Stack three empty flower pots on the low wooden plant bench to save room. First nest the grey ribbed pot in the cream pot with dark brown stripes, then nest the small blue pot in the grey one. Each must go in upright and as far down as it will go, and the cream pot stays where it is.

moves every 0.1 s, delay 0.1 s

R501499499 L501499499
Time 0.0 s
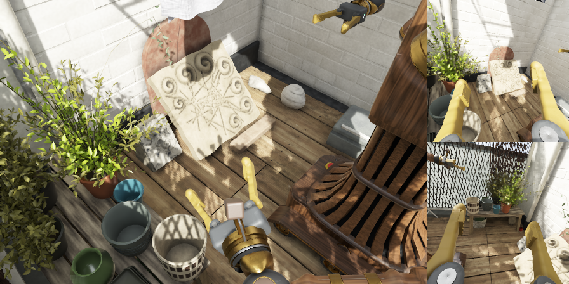C548 R592624489418507443444513582100e679556524 L504619335472507596585456529100e595596283

L499499499
L495498499499498500500
R501499499 L486495498498495500500e485491498
L475492496496492501500e480485497
L463488495495488501500e474479496
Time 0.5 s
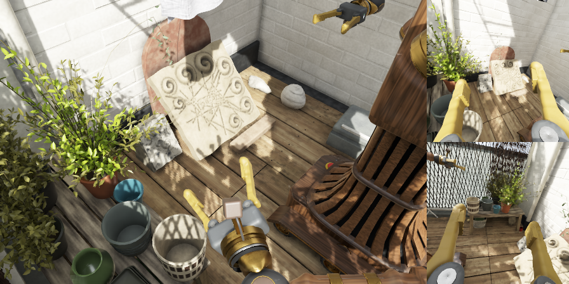C548 R592624489418507443444513582100e679556524 L502618335469509595584457532100e593594282

L451486495493485501500e468475497
L442484496492482501500e464469498
L434484497491479501500e457466501
L429486500490477501500e452465505
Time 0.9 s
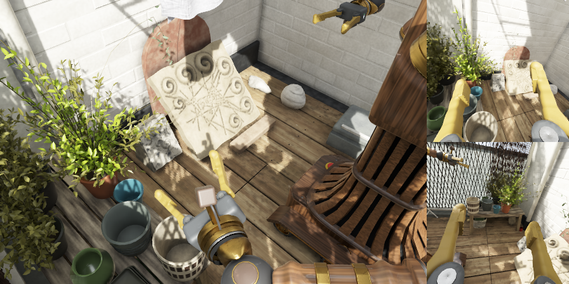C548 R592624489418507443444513582100e679556524 L485613333453516587578461549100e584585281

L426489503490475500500e447465510
L426494507489473499500e444466515
L429502511489472498500e441470521
L435511514488472496500e441475526
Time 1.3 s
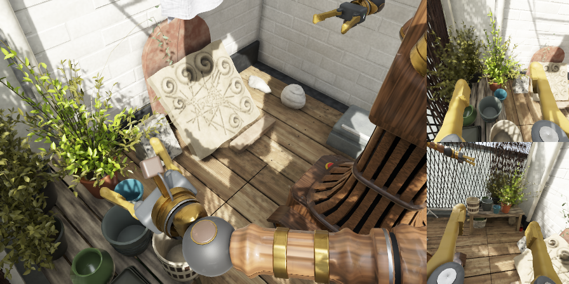C548 R592624489418507443444513582100e679556524 L460610335432525568561468573100e570574284

L443521517488472495500e440482531
L453530518488473493500e441488536
L465539519488474492500e443495539
L477547518487475490500e447501542
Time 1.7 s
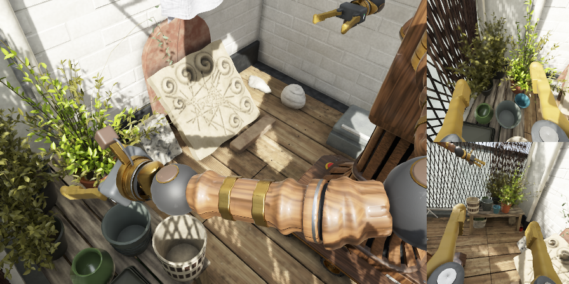C548 R592624489418507443444513582100e679555524 L443615340418535544537475589100e557569290

L489552517487477489500
L499553515487479489500
L507552511488482489500
Re490504501 L512547509489484490500e469515537
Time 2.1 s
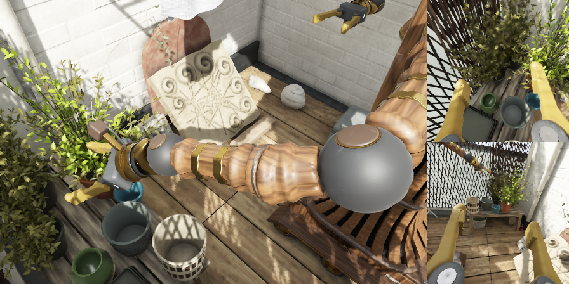C548 R592624489418507443444513582100e679555524 L436632346415550516510486599100e544570301

L514539506491487491500e475516532
L515532505493490492500
L512522503495493495500
L507511501497497497500
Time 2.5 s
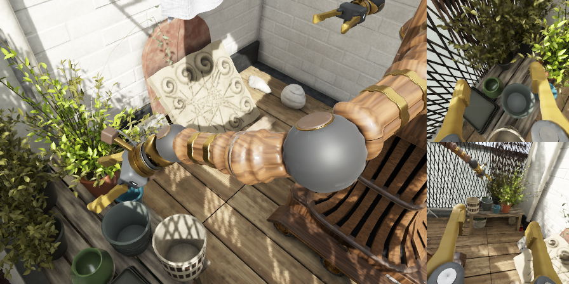C548 R592624489418507443444513582100e679556524 L440646348420560496493497600100e537573308

hold
L502501499
hold
hold
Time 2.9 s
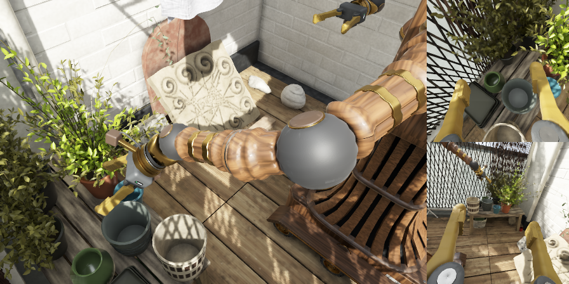C548 R592624489418507443444513582100e679555524 L442649349422562492490500599100e536574310

hold
hold
hold
hold
L502498499
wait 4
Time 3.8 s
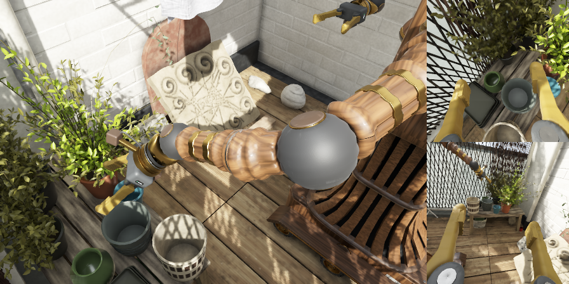C548 R592624489418507443444513582100e679556524 L442649349422562492490500600100e536574310

R501501499 L501501499
R501506499e490510500 L501506499e493512510
R501512499e490517500 L501513499e493519510
R501520499e491525500 L501521499e494527510
R501526499e490531500 L501527499e493531511
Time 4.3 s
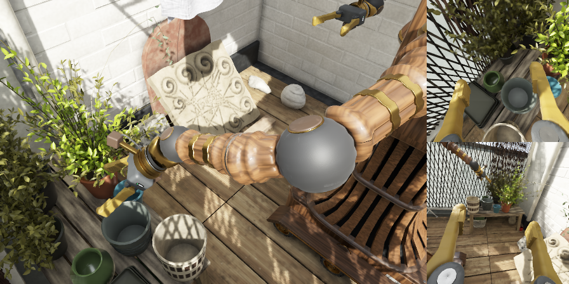C548 R592627489418507443444513582100e679557524 L442652349422562492490500600100e536576310

R501533500e489536501 L501533499e492534513
R501529500e489533500 L501529500e492532512
R501527499e490532500 L501527499e493532511
R501525499e491530500 L501525499e494531510
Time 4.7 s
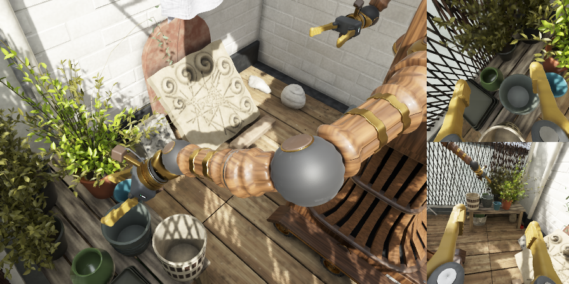C548 R592638489418507443444513582100e678569524 L442663349422562492490500600100e535587311

R501523499e491528500 L502523499e494529509
R501522499e492527500 L502522500e494528509
R501523499e491527500 L501522499e494529509
R501523499e491528500 L501523499e494529509
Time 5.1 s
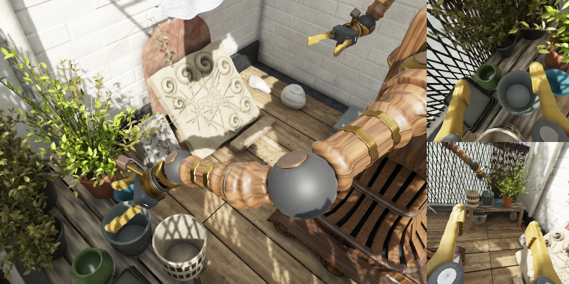C548 R592645489418507443444513582100e678575524 L442670349422562492490500600100e535593311

R501523500e491527500 L501523499e494529509
R501523500e492527500 L501523499e494529509
R501523499e492528500 L501523499e494529509
R501523499e492528500 L501523499e494529509
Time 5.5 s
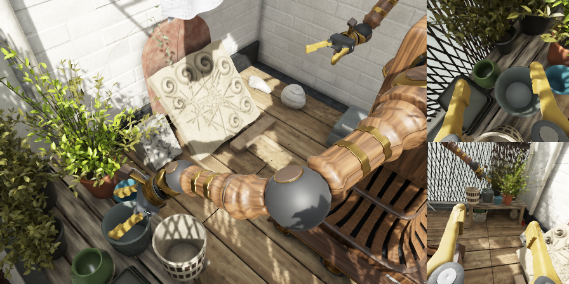C548 R592653489418507443444513582100e678583524 L442678349422562492490500600100e535601311

R501522499e492527500 L501522500e494528509
R501521499e492526500 L501521500e494528509
R501521500e492526500 L501521499e494527509
R501519499e493524500 L501519499e495526508
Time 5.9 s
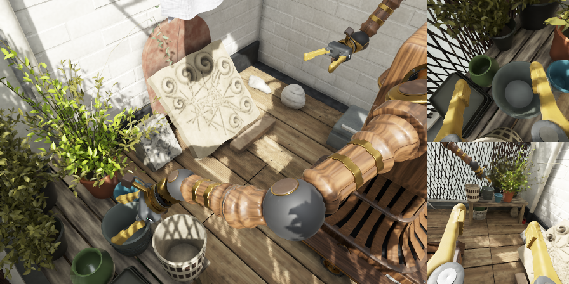C548 R592661489418507443444513582100e678591524 L442686349422562492490500600100e535609311

R501515499e494521499 L501515499e496524507
R501508499 Le497518505
hold
hold
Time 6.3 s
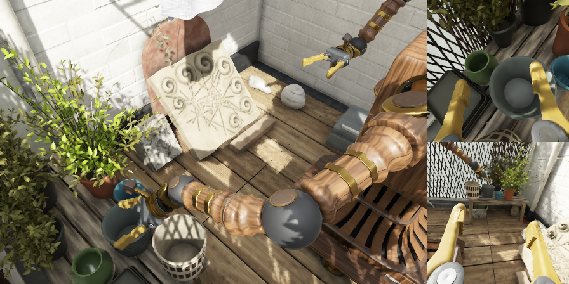C548 R592666489418507443444513582100e679597524 L442691349422562492490500600100e536616310

hold
hold
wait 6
L501501501500497500496
L501503503500495500486
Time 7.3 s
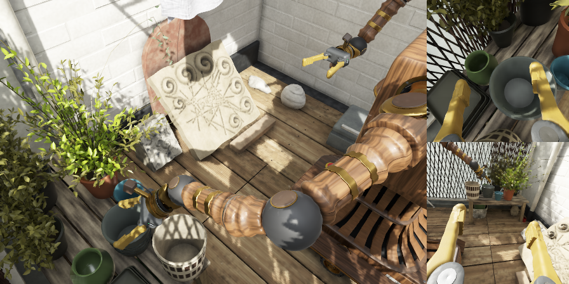C548 R592666489418507443444513582100e679597524 L442691349422562492490500600100e536616310

L500506505500491500500
L499509507500488500486
L498512509500484500500
L498513510500481500483
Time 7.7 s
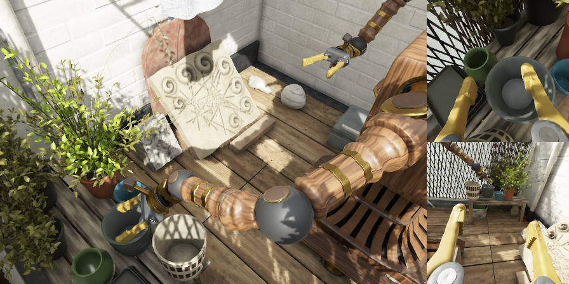C548 R592666489418507443444513582100e679597524 L442693351423562484480500598072e534618314

L499514511500479500500
L499514511500480500488
L500513510500482500500
L501512507499485500503
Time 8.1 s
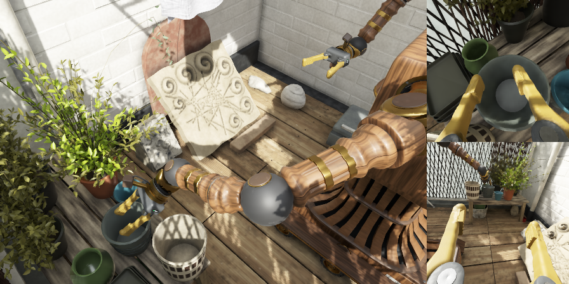C548 R592666489418507443444513582100e679597524 L440698355430562465456500590050e527624327

L500515504499490500500
L499520502500495500503
L499521501
L499518500500500501514
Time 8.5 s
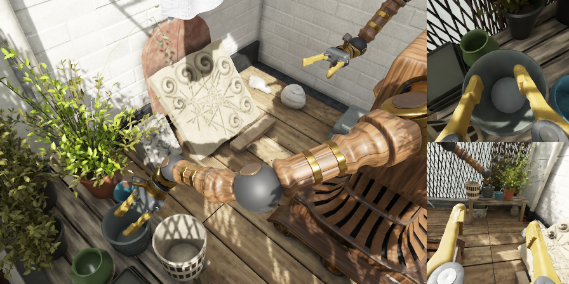C548 R592666489418507443444513582100e679597524 L440704356433562459448500585054e526628334

L500511499
L501505499
L501501499500500500500
L502500500500500500518
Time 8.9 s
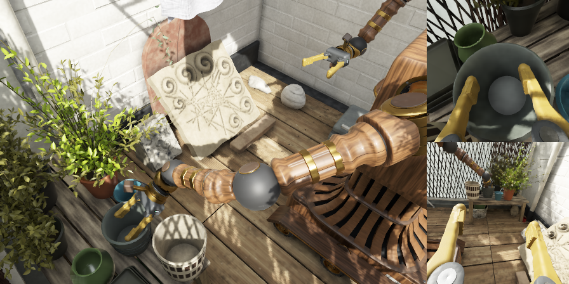C548 R592666489418507443444513582100e679597524 L440708356433561459448500585068e526631337

hold
hold
L501499499
hold
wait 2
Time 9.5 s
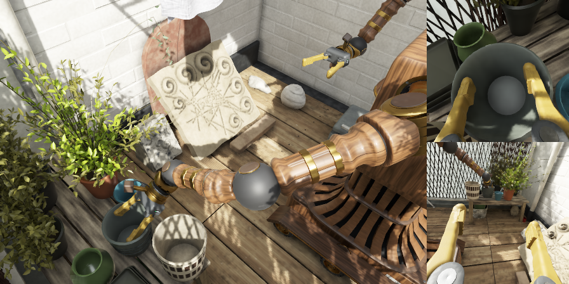C548 R592666489418507443444513582100e679597524 L440708356433561459448500585082e526631337

hold
hold
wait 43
L501492500500500500505
L502484499500500500506
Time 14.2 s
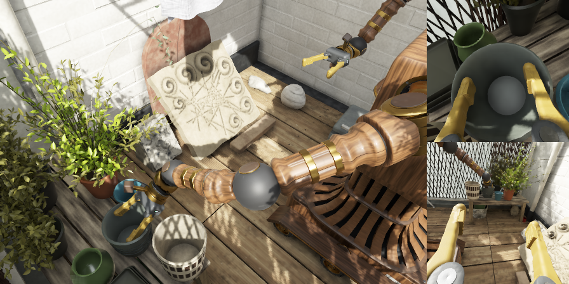C548 R592666489418507443444513582100e679597524 L440708356433561459448500585082e526631337

L503471498
L504461496
L507451494
L510443492
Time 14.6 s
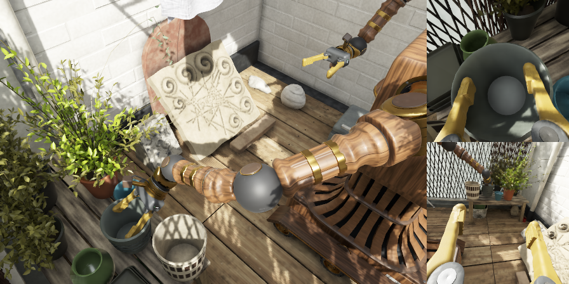C548 R592666489418507443444513582100e679597524 L440701356433561459448500585082e526627333

L513439490
L514438489500501500500
L518440488
L523445486
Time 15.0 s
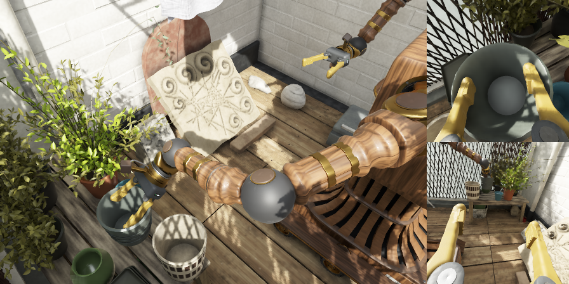C548 R592666489418507443444513582100e679597524 L444679353432561459448500586082e530616319

L536460484500501500500
L548476481
L556491479500501500500
L558498479
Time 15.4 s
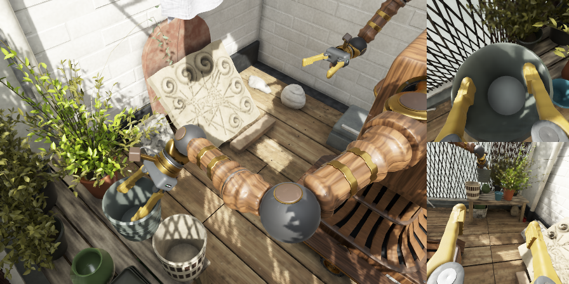C548 R592666489418507443444513582100e679597524 L456666348432561460450500586082e538611306

L554501481500501500500
L548501484
L537501487
L526501491500500499500
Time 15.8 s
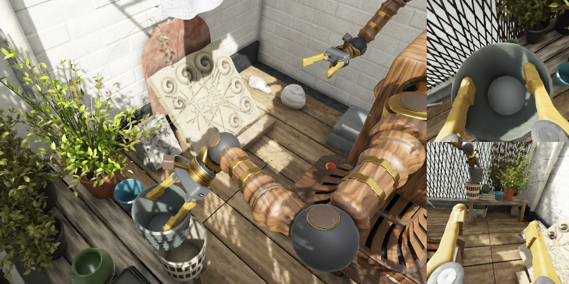C548 R592666489418507443444513582100e679597524 L472666342431561461451500587082e546609299

L515501494
hold
hold
hold
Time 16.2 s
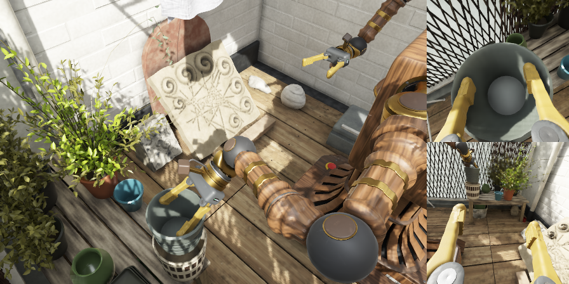C548 R592666489418507443444513582100e679597524 L479667340431562461451500587082e550609295

hold
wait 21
L501501499
L501507499
L501515500
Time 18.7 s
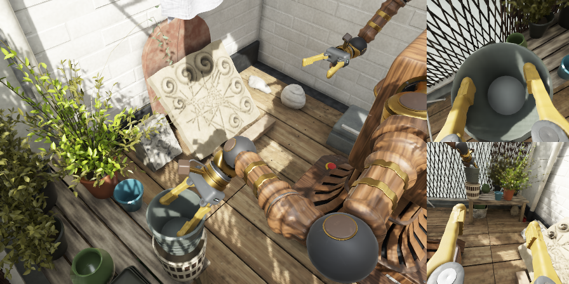C548 R592666489418507443444513582100e679597524 L479667340432562461451500587083e549609295

L500525500
L500533500
L500538500
L501538500
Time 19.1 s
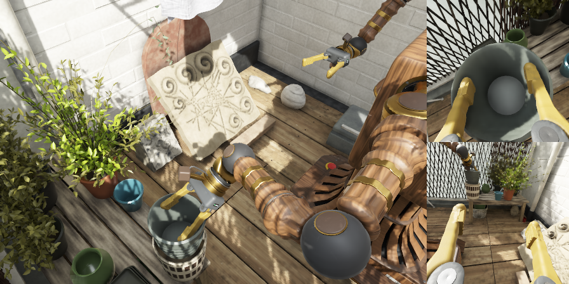C548 R592666489418507443444513582100e679597524 L478674340432562461451500587083e547610297

L501533500
L501525500
L501514499
L501506499
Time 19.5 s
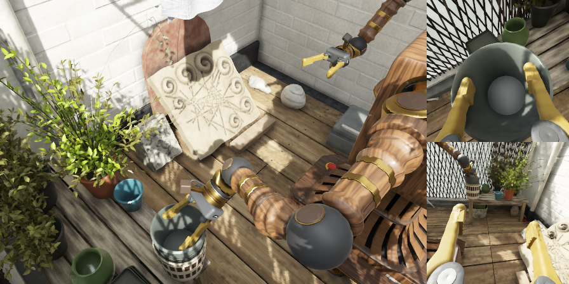C548 R592666489418507443444513582100e679597524 L478686340431562461451500587083e543612301

hold
hold
hold
L500500500
L500502500
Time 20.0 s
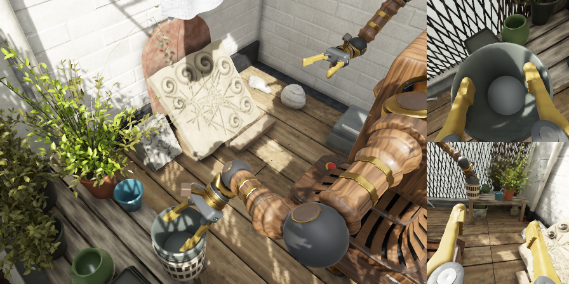C548 R592666489418507443444513582100e679597524 L478687340432562461451500587083e543612302

L501504500
L501505499
L501505499
L500506499
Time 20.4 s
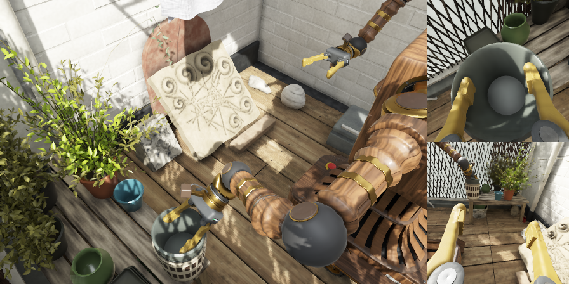C548 R592666489418507443444513582100e679597524 L478689340432562461451500587083e542613302

L501506500
L501506500
L501506500
L501507500
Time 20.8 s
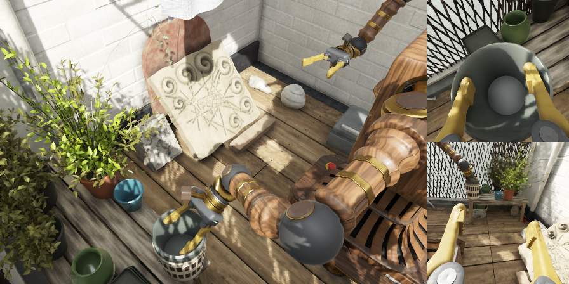C548 R592666489418507443444513582100e679597524 L478691340432562461451500587083e541613303

L501507500
L501506500
L501506500
L501506499
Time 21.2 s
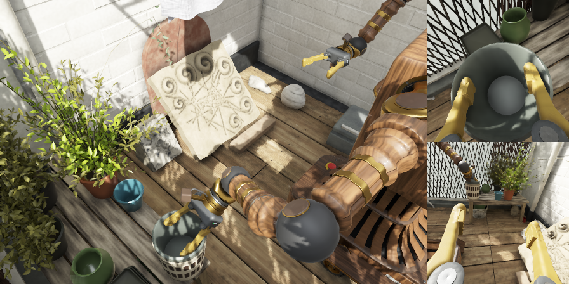C548 R592666489418507443444513582100e679597524 L478694341431562461451500587083e540614305

L501508499500500500500
L501510499
R500499499 L501500499500500500500
hold
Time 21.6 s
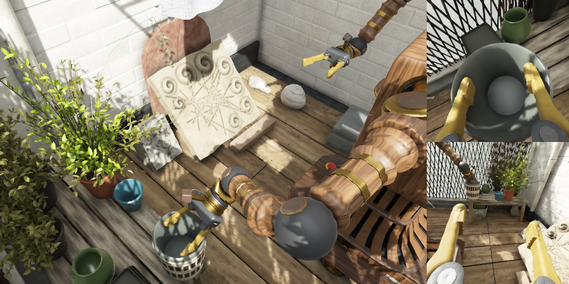C548 R593666489418507443444513582100e679597524 L478694340432561460449500586084e540614305

hold
hold
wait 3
L501500498500501499500
L501502498
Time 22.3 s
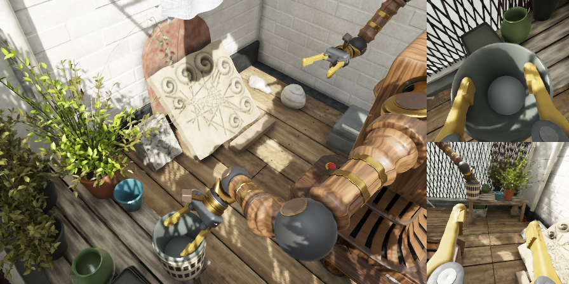C548 R592666489418507443444513582100e679597524 L478694341432561461450500587083e540614305

L501504498
L500506498
L500506499
L500507498
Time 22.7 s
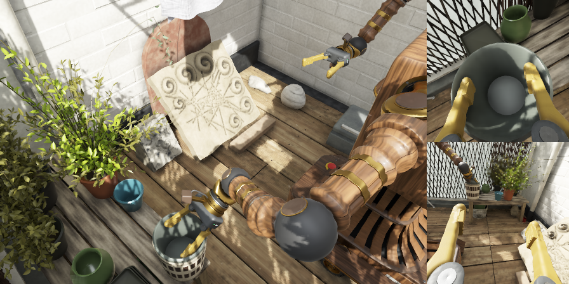C548 R592666489418507443444513582100e679597524 L479695340432562461451501587084e540614305

L500508498
hold
hold
L500501499
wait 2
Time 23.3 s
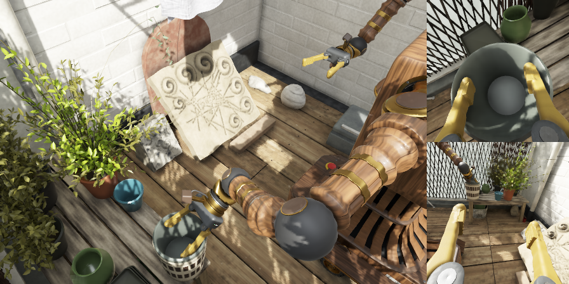C548 R592666489418507443444513582100e679597524 L479695340432562461451501587084e540614305

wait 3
L500501499500500500490
L500501498500500500490
L500501498500500500490
L500499499501500500489
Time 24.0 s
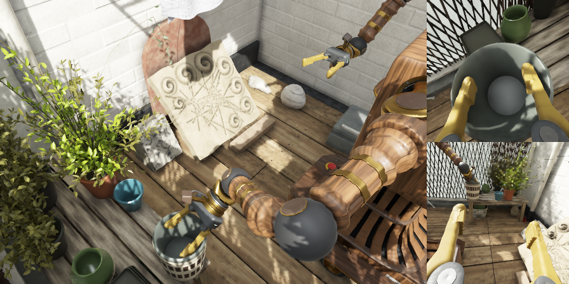C548 R592666489418507443444513582100e679597524 L478695340432562461451501587072e540614305

R501499499
hold
L501499500500500500500
hold
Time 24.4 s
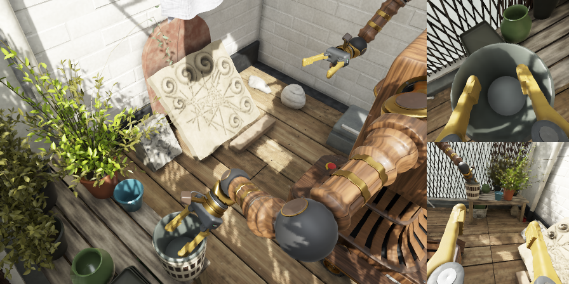C548 R592666489418507443444513582100e679597524 L478695340432562461450500587062e540614305

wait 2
L501493499500500500497
L501484499500500500493
L500471500
L497463504500500501493
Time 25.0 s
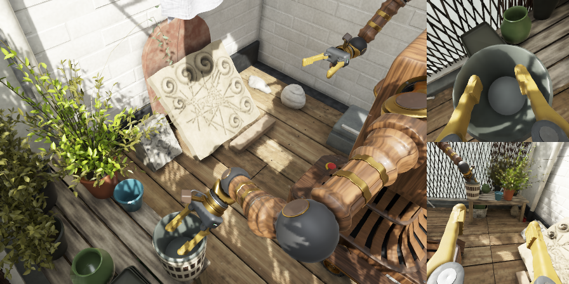C548 R592666489418507443444513582100e679597524 L478693340432562461450500587055e541613304

L489466513501504505500
L480477524501509510493
L471487534502514514500
L466494541502516516493
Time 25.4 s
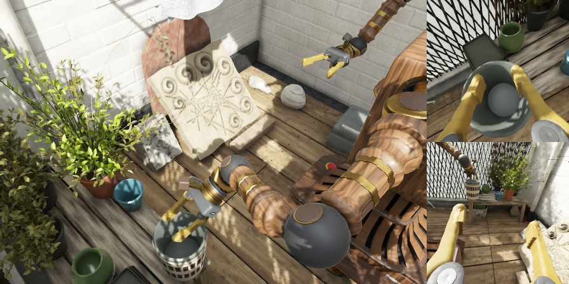C548 R592666489418507443444513582100e679597524 L475683344428559464454497589041e543612302

L465497545502517516500
L465501545502516516495
L467508543502516515500
L469516541503515514500
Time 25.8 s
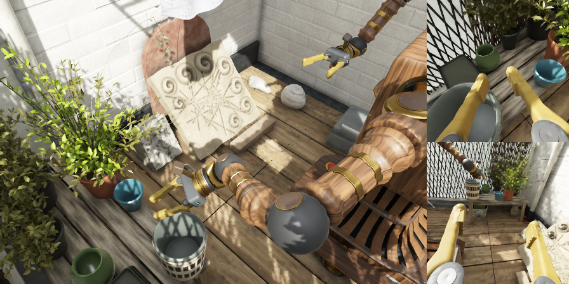C548 R592666489418507443444513582100e679597524 L463681358413545480472489595029e537615309

L471529538503514513500
L474539535504512511500e479532549
L478544530504510509500e484536548
L483542524503508507497
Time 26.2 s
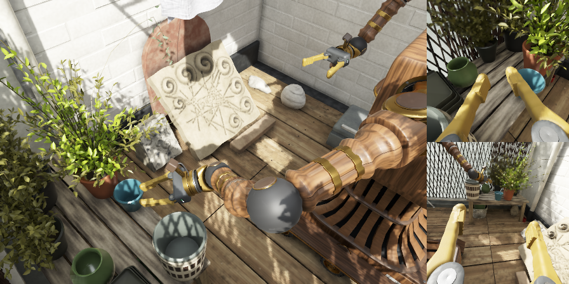C548 R592666489418507443445513582100e679597524 L452691372405530497491482598029e528624324

L488533518503506505500
L492524512502504504500
L496513506
hold
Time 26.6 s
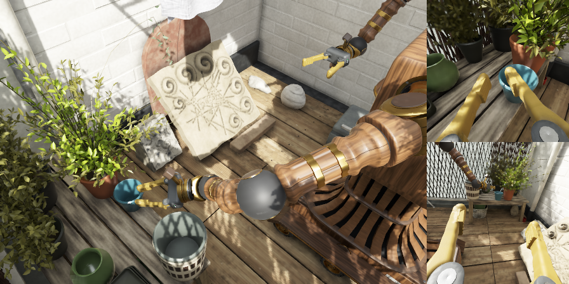C548 R592666489418507443444513582100e679597524 L447702378403524504499479598026e527631333

L500501500500501500500
hold
hold
hold
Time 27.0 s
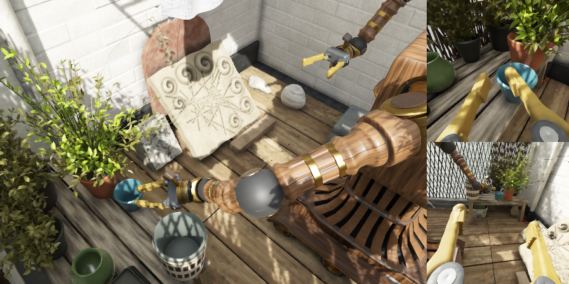C548 R592666489418507443444513582100e679597524 L447703379403524505500479598026e527631333

L494502499
L487505500
L479509500
L476511500
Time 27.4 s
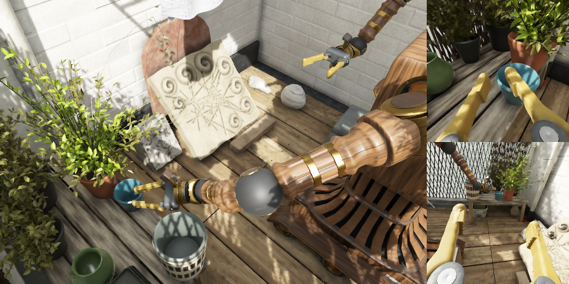C548 R592666489418507443444513582100e679597524 L444704379403524505500479598026e527632334

L478512499
L483512499
L487512499
L491511499
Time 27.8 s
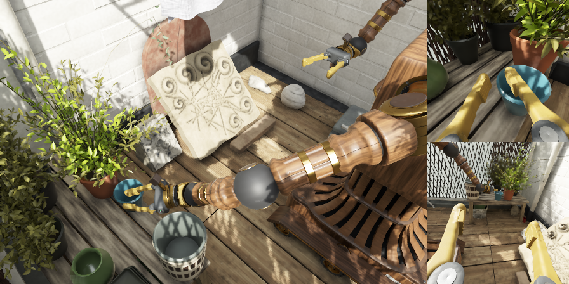C548 R592666489418507443444513582100e679597524 L437709379403524505500479598026e526636341

L495508499
L498503500
hold
L501499500500500500490
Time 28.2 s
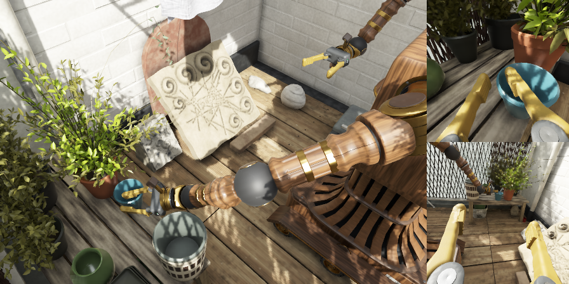C548 R592666489418507443444513582100e679597524 L434712379403524505500479598026e527640345

hold
hold
hold
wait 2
L501498499500500500484
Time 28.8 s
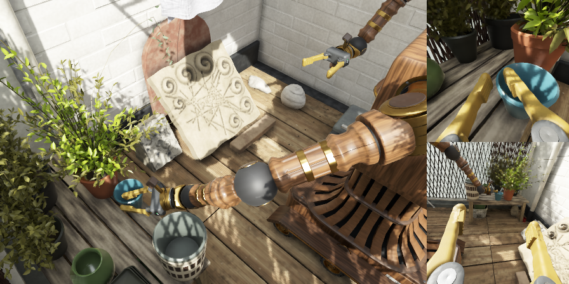C548 R592666489418507443444513582100e679597524 L434712379403524505500479598016e527640345

hold
hold
hold
hold
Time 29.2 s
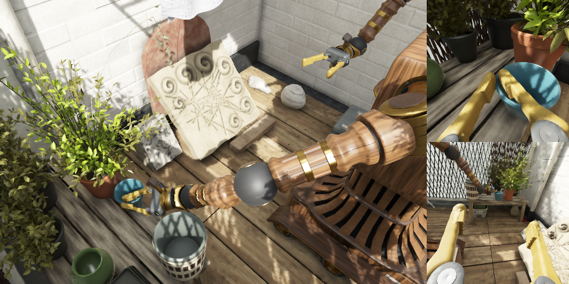C548 R592666489418507443444513582100e679597524 L434712379403524505500479598005e527640345

hold
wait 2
L502497499
hold
hold
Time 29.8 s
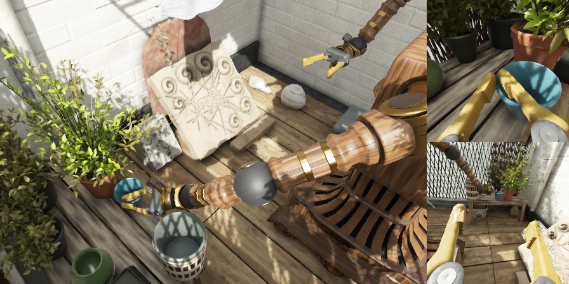C548 R592666489418507443444513582100e679597524 L434711379403524505500479598004e527639345

L501498500
hold
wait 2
L502495497500497500500
L504492493500494500500
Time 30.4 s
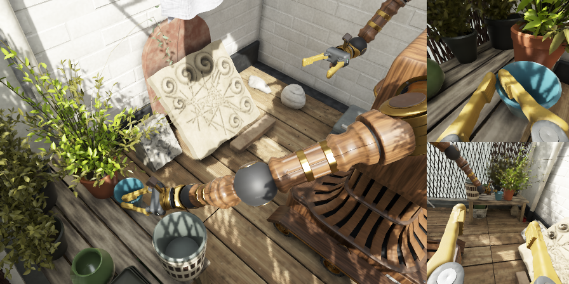C548 R592666489418507443444513582100e679597524 L434711379403524505500479598004e527639345

L506489487500490500500
L507488483501486500500
L508490481501482500500
L508494480500479500500
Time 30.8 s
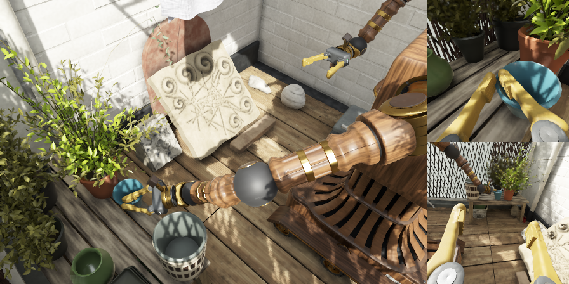C548 R592666489418507443444513582100e679597524 L436709375403524493488479597004e526637343

L510497479500477500500
L510498478500477500500
L511498477500477500500
L511498477500477500500
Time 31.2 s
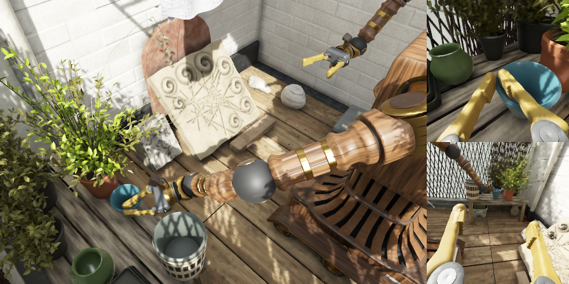C548 R592666489418507443444513582100e679597524 L438708369407524472467479592004e526638346

L512499478500477500500
L512498478500476501500
L512498477500476501500
L513498478500477500500
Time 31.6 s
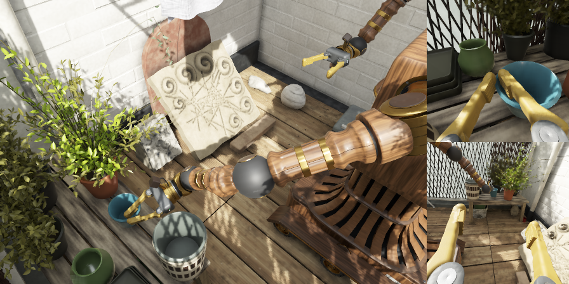C548 R592666489418507443444513582100e679597524 L441708361418524448443479580004e527641351

L512498481500480500500
L511498485500483500500
L509499487500487500500
L508502488500492500500
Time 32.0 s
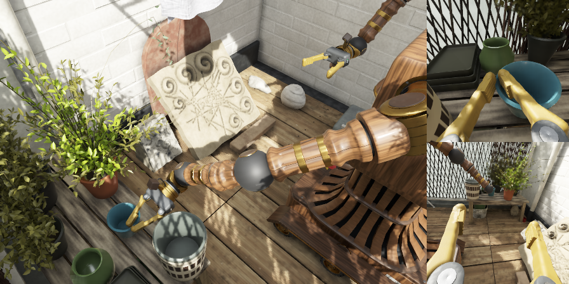C548 R592666489418507443444513582100e679597524 L445708355435524428424480562004e528645359

L508505489
L507507490
L505505493
L504502496501500501520
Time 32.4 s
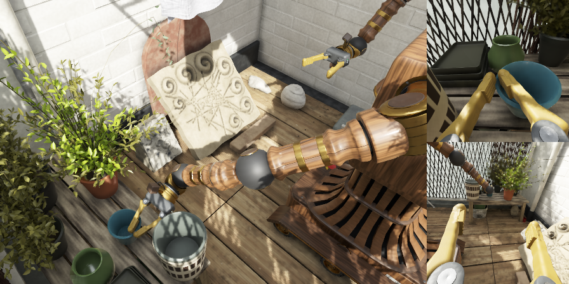C548 R592666489418507443444513582100e679597524 L446710352439524425421480558004e529647360

L503499499
hold
L503498499500500500500
hold
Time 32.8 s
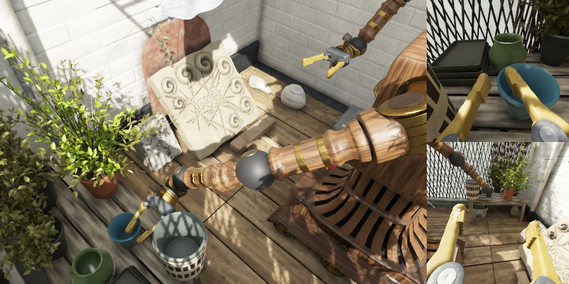C548 R592666489418507443444513582100e679597524 L447711351438524425421479558026e529647360

hold
hold
hold
L502498499
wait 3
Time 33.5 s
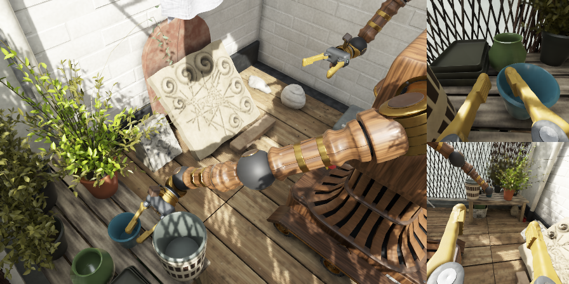C548 R592666489418507443444513582100e679597524 L446712351439524425421479558026e530648361

L504492501501500497500
L504487502503501495500
L502482505505503491500
L500482506507506488497
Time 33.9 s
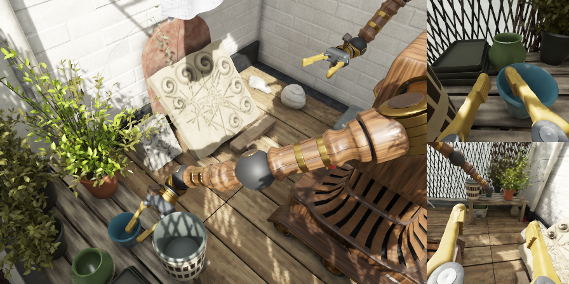C548 R592666489418507443444513582100e679597524 L447710352439527426421481558026e527643356

L498486507508510485500
L498492505508513484497
L497496505508515484500
L496498505508515483500
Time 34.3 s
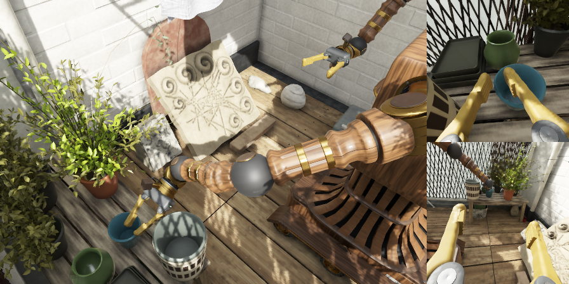C548 R592666489418507443444513582100e679597524 L446706354437542434424487564022e525636347

L495499505507516483500
L495500505508516483496
L495500505508516483500
L495500505508516483500
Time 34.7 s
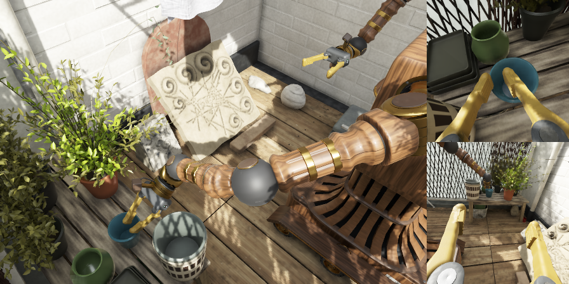C548 R592666489418507443444513582100e679597524 L444706356437559450435495576018e525630338

L495500506508516483500
L496500506508516484497
L496500505507514485500
L497499504506513487500
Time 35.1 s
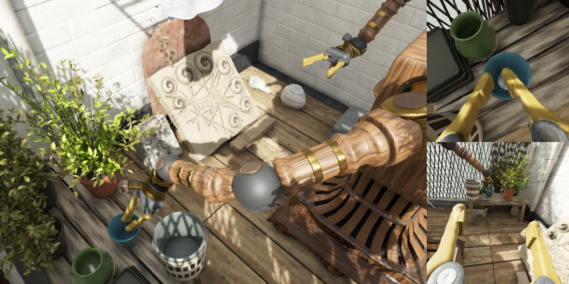C548 R592666489418507443444513582100e679597524 L442706358443575467450499586015e526626333

L498499503505510489500
L499499502504507493500
L500499502503504496500
L501499501501502498500
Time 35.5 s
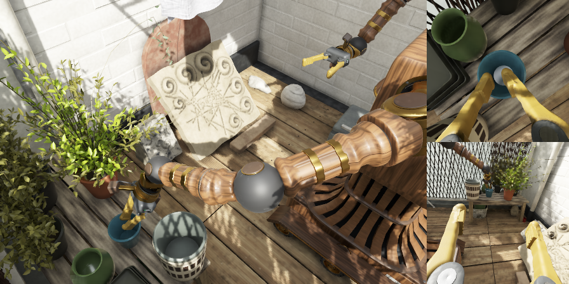C548 R592666489418507443444513582100e679597524 L441707359450584480462500592015e526624332

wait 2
L502499499
hold
L500502498
L497507497
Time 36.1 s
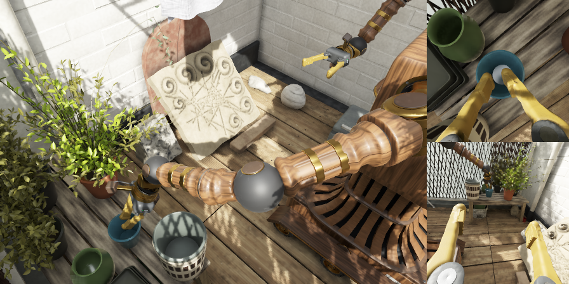C548 R592666489418507443444513582100e679597524 L441706359451585481463500593015e526624332

L494513497500500500503e498519523
L494518497
L496520497
L498518497
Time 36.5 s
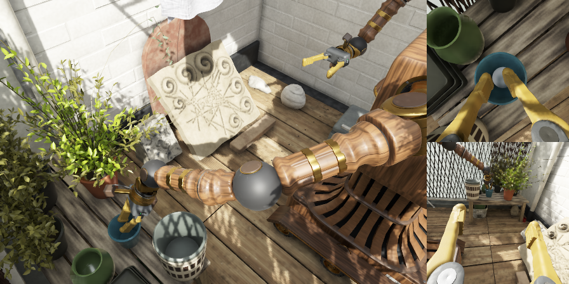C548 R592666489418507443444513582100e679597524 L438711358451585481463500593018e525629336

L500513498500500500512
hold
L502502499
hold
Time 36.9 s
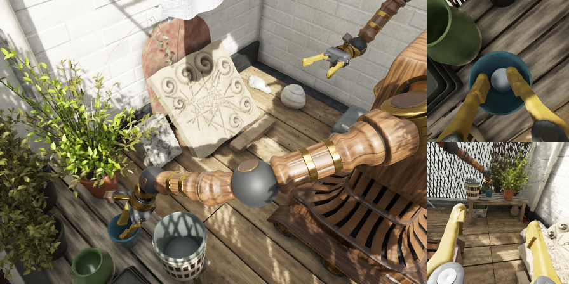C548 R592666489418507443444513582100e679597524 L437716358451585480463500593030e525631339

L502499499500500500514
hold
hold
hold
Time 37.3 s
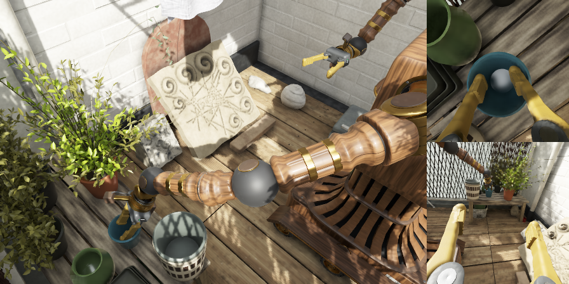C548 R592666489418507443444513582100e679597524 L437716358451585480463500593040e525631339

hold
hold
hold
hold
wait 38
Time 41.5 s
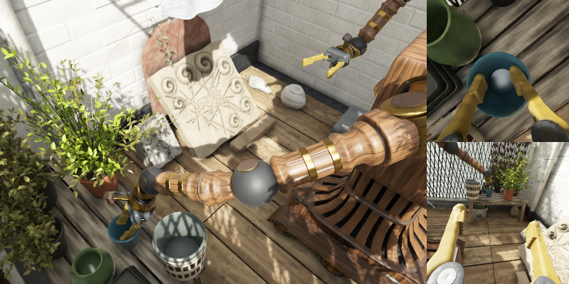C548 R592666489418507443444513582100e679597524 L437716358451585480463500593040e525631339

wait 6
L502491500500500501505
L503483499500500501507
L504469498
L507459497
L512448495
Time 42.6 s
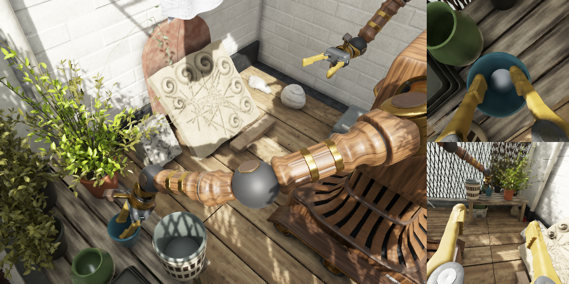C548 R592666489418507443444513582100e679597524 L438712358451585480463500593040e525629336

L516441494
L518437492
L519436491
L521436490
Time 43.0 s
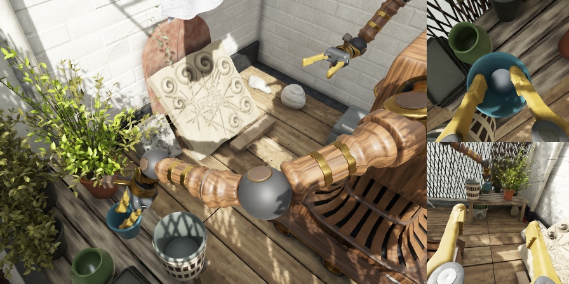C548 R592666489418507443444513582100e679597524 L443691356451585480463500593040e529617321

L524439489
L534452485
L545467480
L555483476
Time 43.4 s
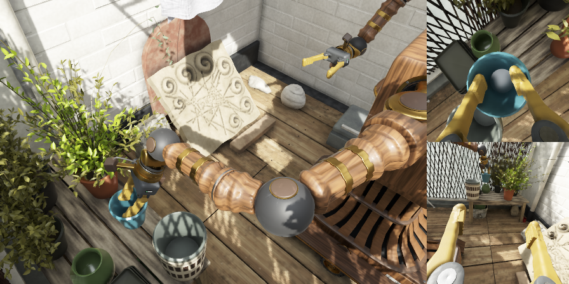C548 R592666489418507443444513582100e679597524 L451673352450585480463500593041e536611309

L559492475
L556498476500500499500
L549499479
L538500483e518494486
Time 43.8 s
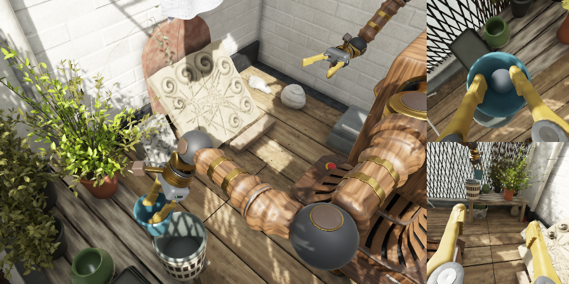C548 R592666489418507443444513582100e679597524 L470670344450585481463499593041e549608296

L527500488e510494493
L516500493
hold
hold
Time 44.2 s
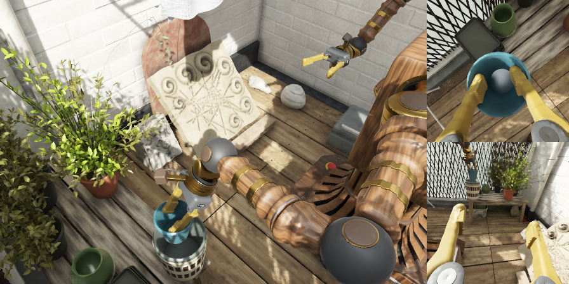C548 R592666489418507443444513582100e679597524 L478670341451585481463500593041e554606292

L501499499
hold
hold
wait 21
L501506499
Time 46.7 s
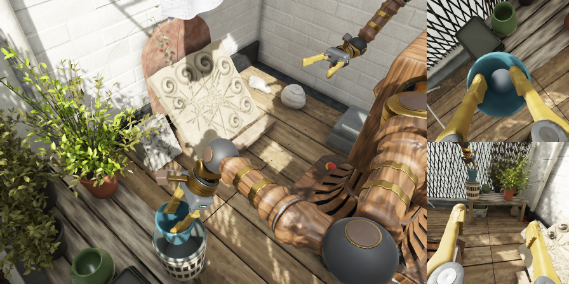C548 R592666489418507443444513582100e679597524 L479670340451585480463500593041e554606292

L501514500
L501527501
L500536501
L500543501
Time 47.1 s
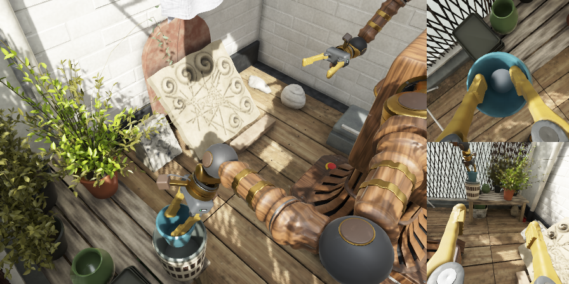C548 R592666489418507443444513582100e679597524 L479678341451585480463500593041e552607293

L501545500
L501542500
L502538500
L501531500
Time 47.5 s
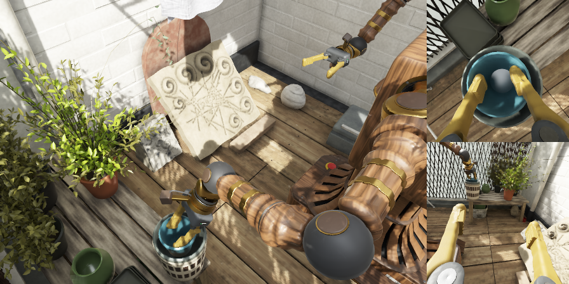C548 R592666489418507443444513582100e679597524 L478691341451585480463500593041e548609296

L501525499
L501519499
L501515499
L501510500
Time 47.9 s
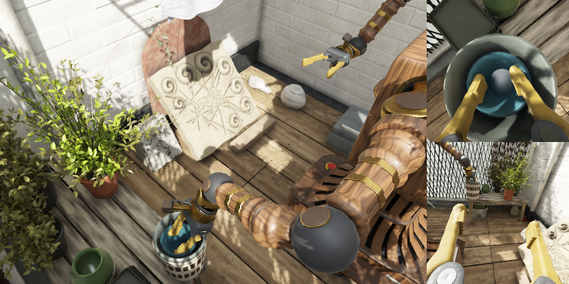C548 R592666489418507443444513582100e679597524 L478700341451585480463500593041e545611300

hold
hold
hold
L501501499500500500490
L501501499500500500490
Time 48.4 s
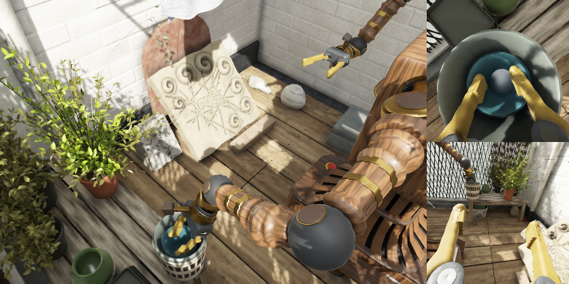C548 R592666489418507443444513582100e679597524 L479701341451585480463500593041e544611300

L501500499500500500490
L501499499501500500492
hold
hold
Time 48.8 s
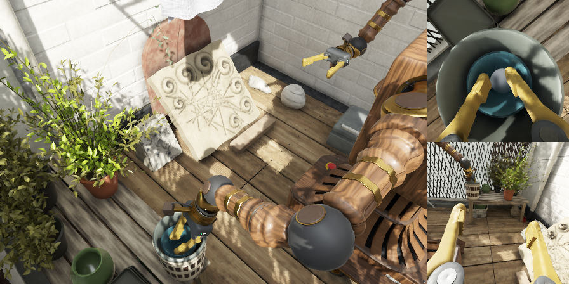C548 R592666489418507443444513582100e679597524 L479702341451585481463500593022e544611300

hold
hold
L502493500
L503485501
L504474501
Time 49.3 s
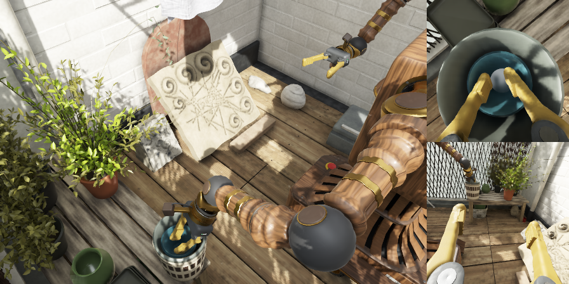C548 R592666489418507443444513582100e679597524 L479701341451585481463500593022e544611300

L506465502
L508459502499500501500
L510456503499500501524
L512458503498500504500
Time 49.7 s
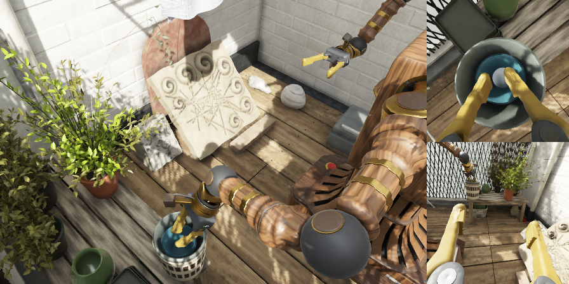C548 R592666489418507443444513582100e679597524 L481689342451585481463500593022e550608295

L512461504497500508540e505495498
L514464505496500510529e502495498
L515465505496500511531
L516465505496500511500
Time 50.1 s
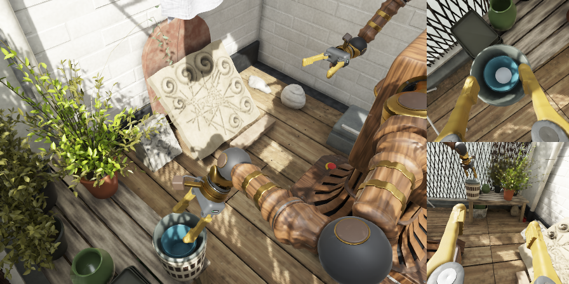C548 R592666489418507443444513582100e679597524 L485676344444580478463500593071e554606292

L515466504496500511522
L513471504496500509500
L510479502497500507500
L506487501
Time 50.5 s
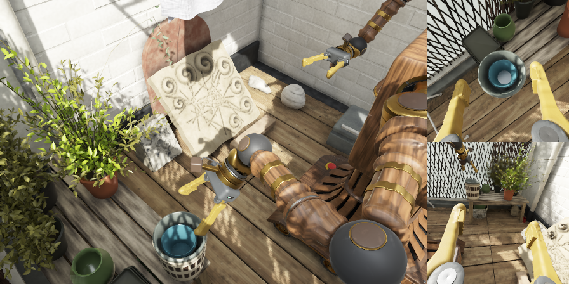C548 R592666489418507443444513582100e679597524 L489666345436572475463499593100e556606291

hold
hold
hold
hold
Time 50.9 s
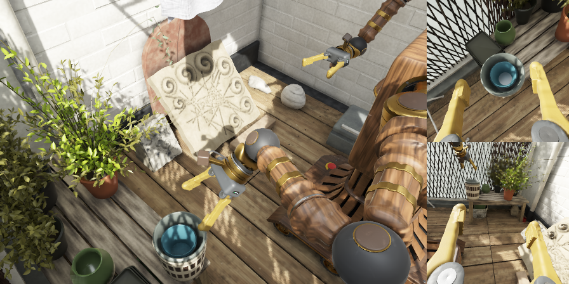C548 R592666489418507443444513582100e679597524 L491663346433570474463500593100e557606290

hold
hold
hold
hold
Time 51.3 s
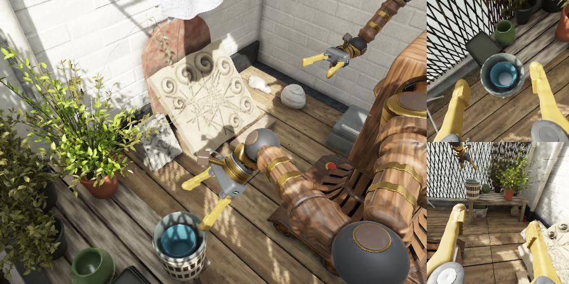C548 R592666489418507443444513582100e679597524 L491663346433570474463500593100e557606290

hold
hold
hold
hold
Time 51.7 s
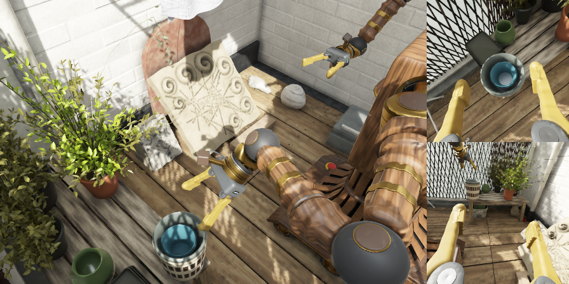C548 R592666489418507443444513582100e679597524 L491663346433570474463500593100e556606290

done
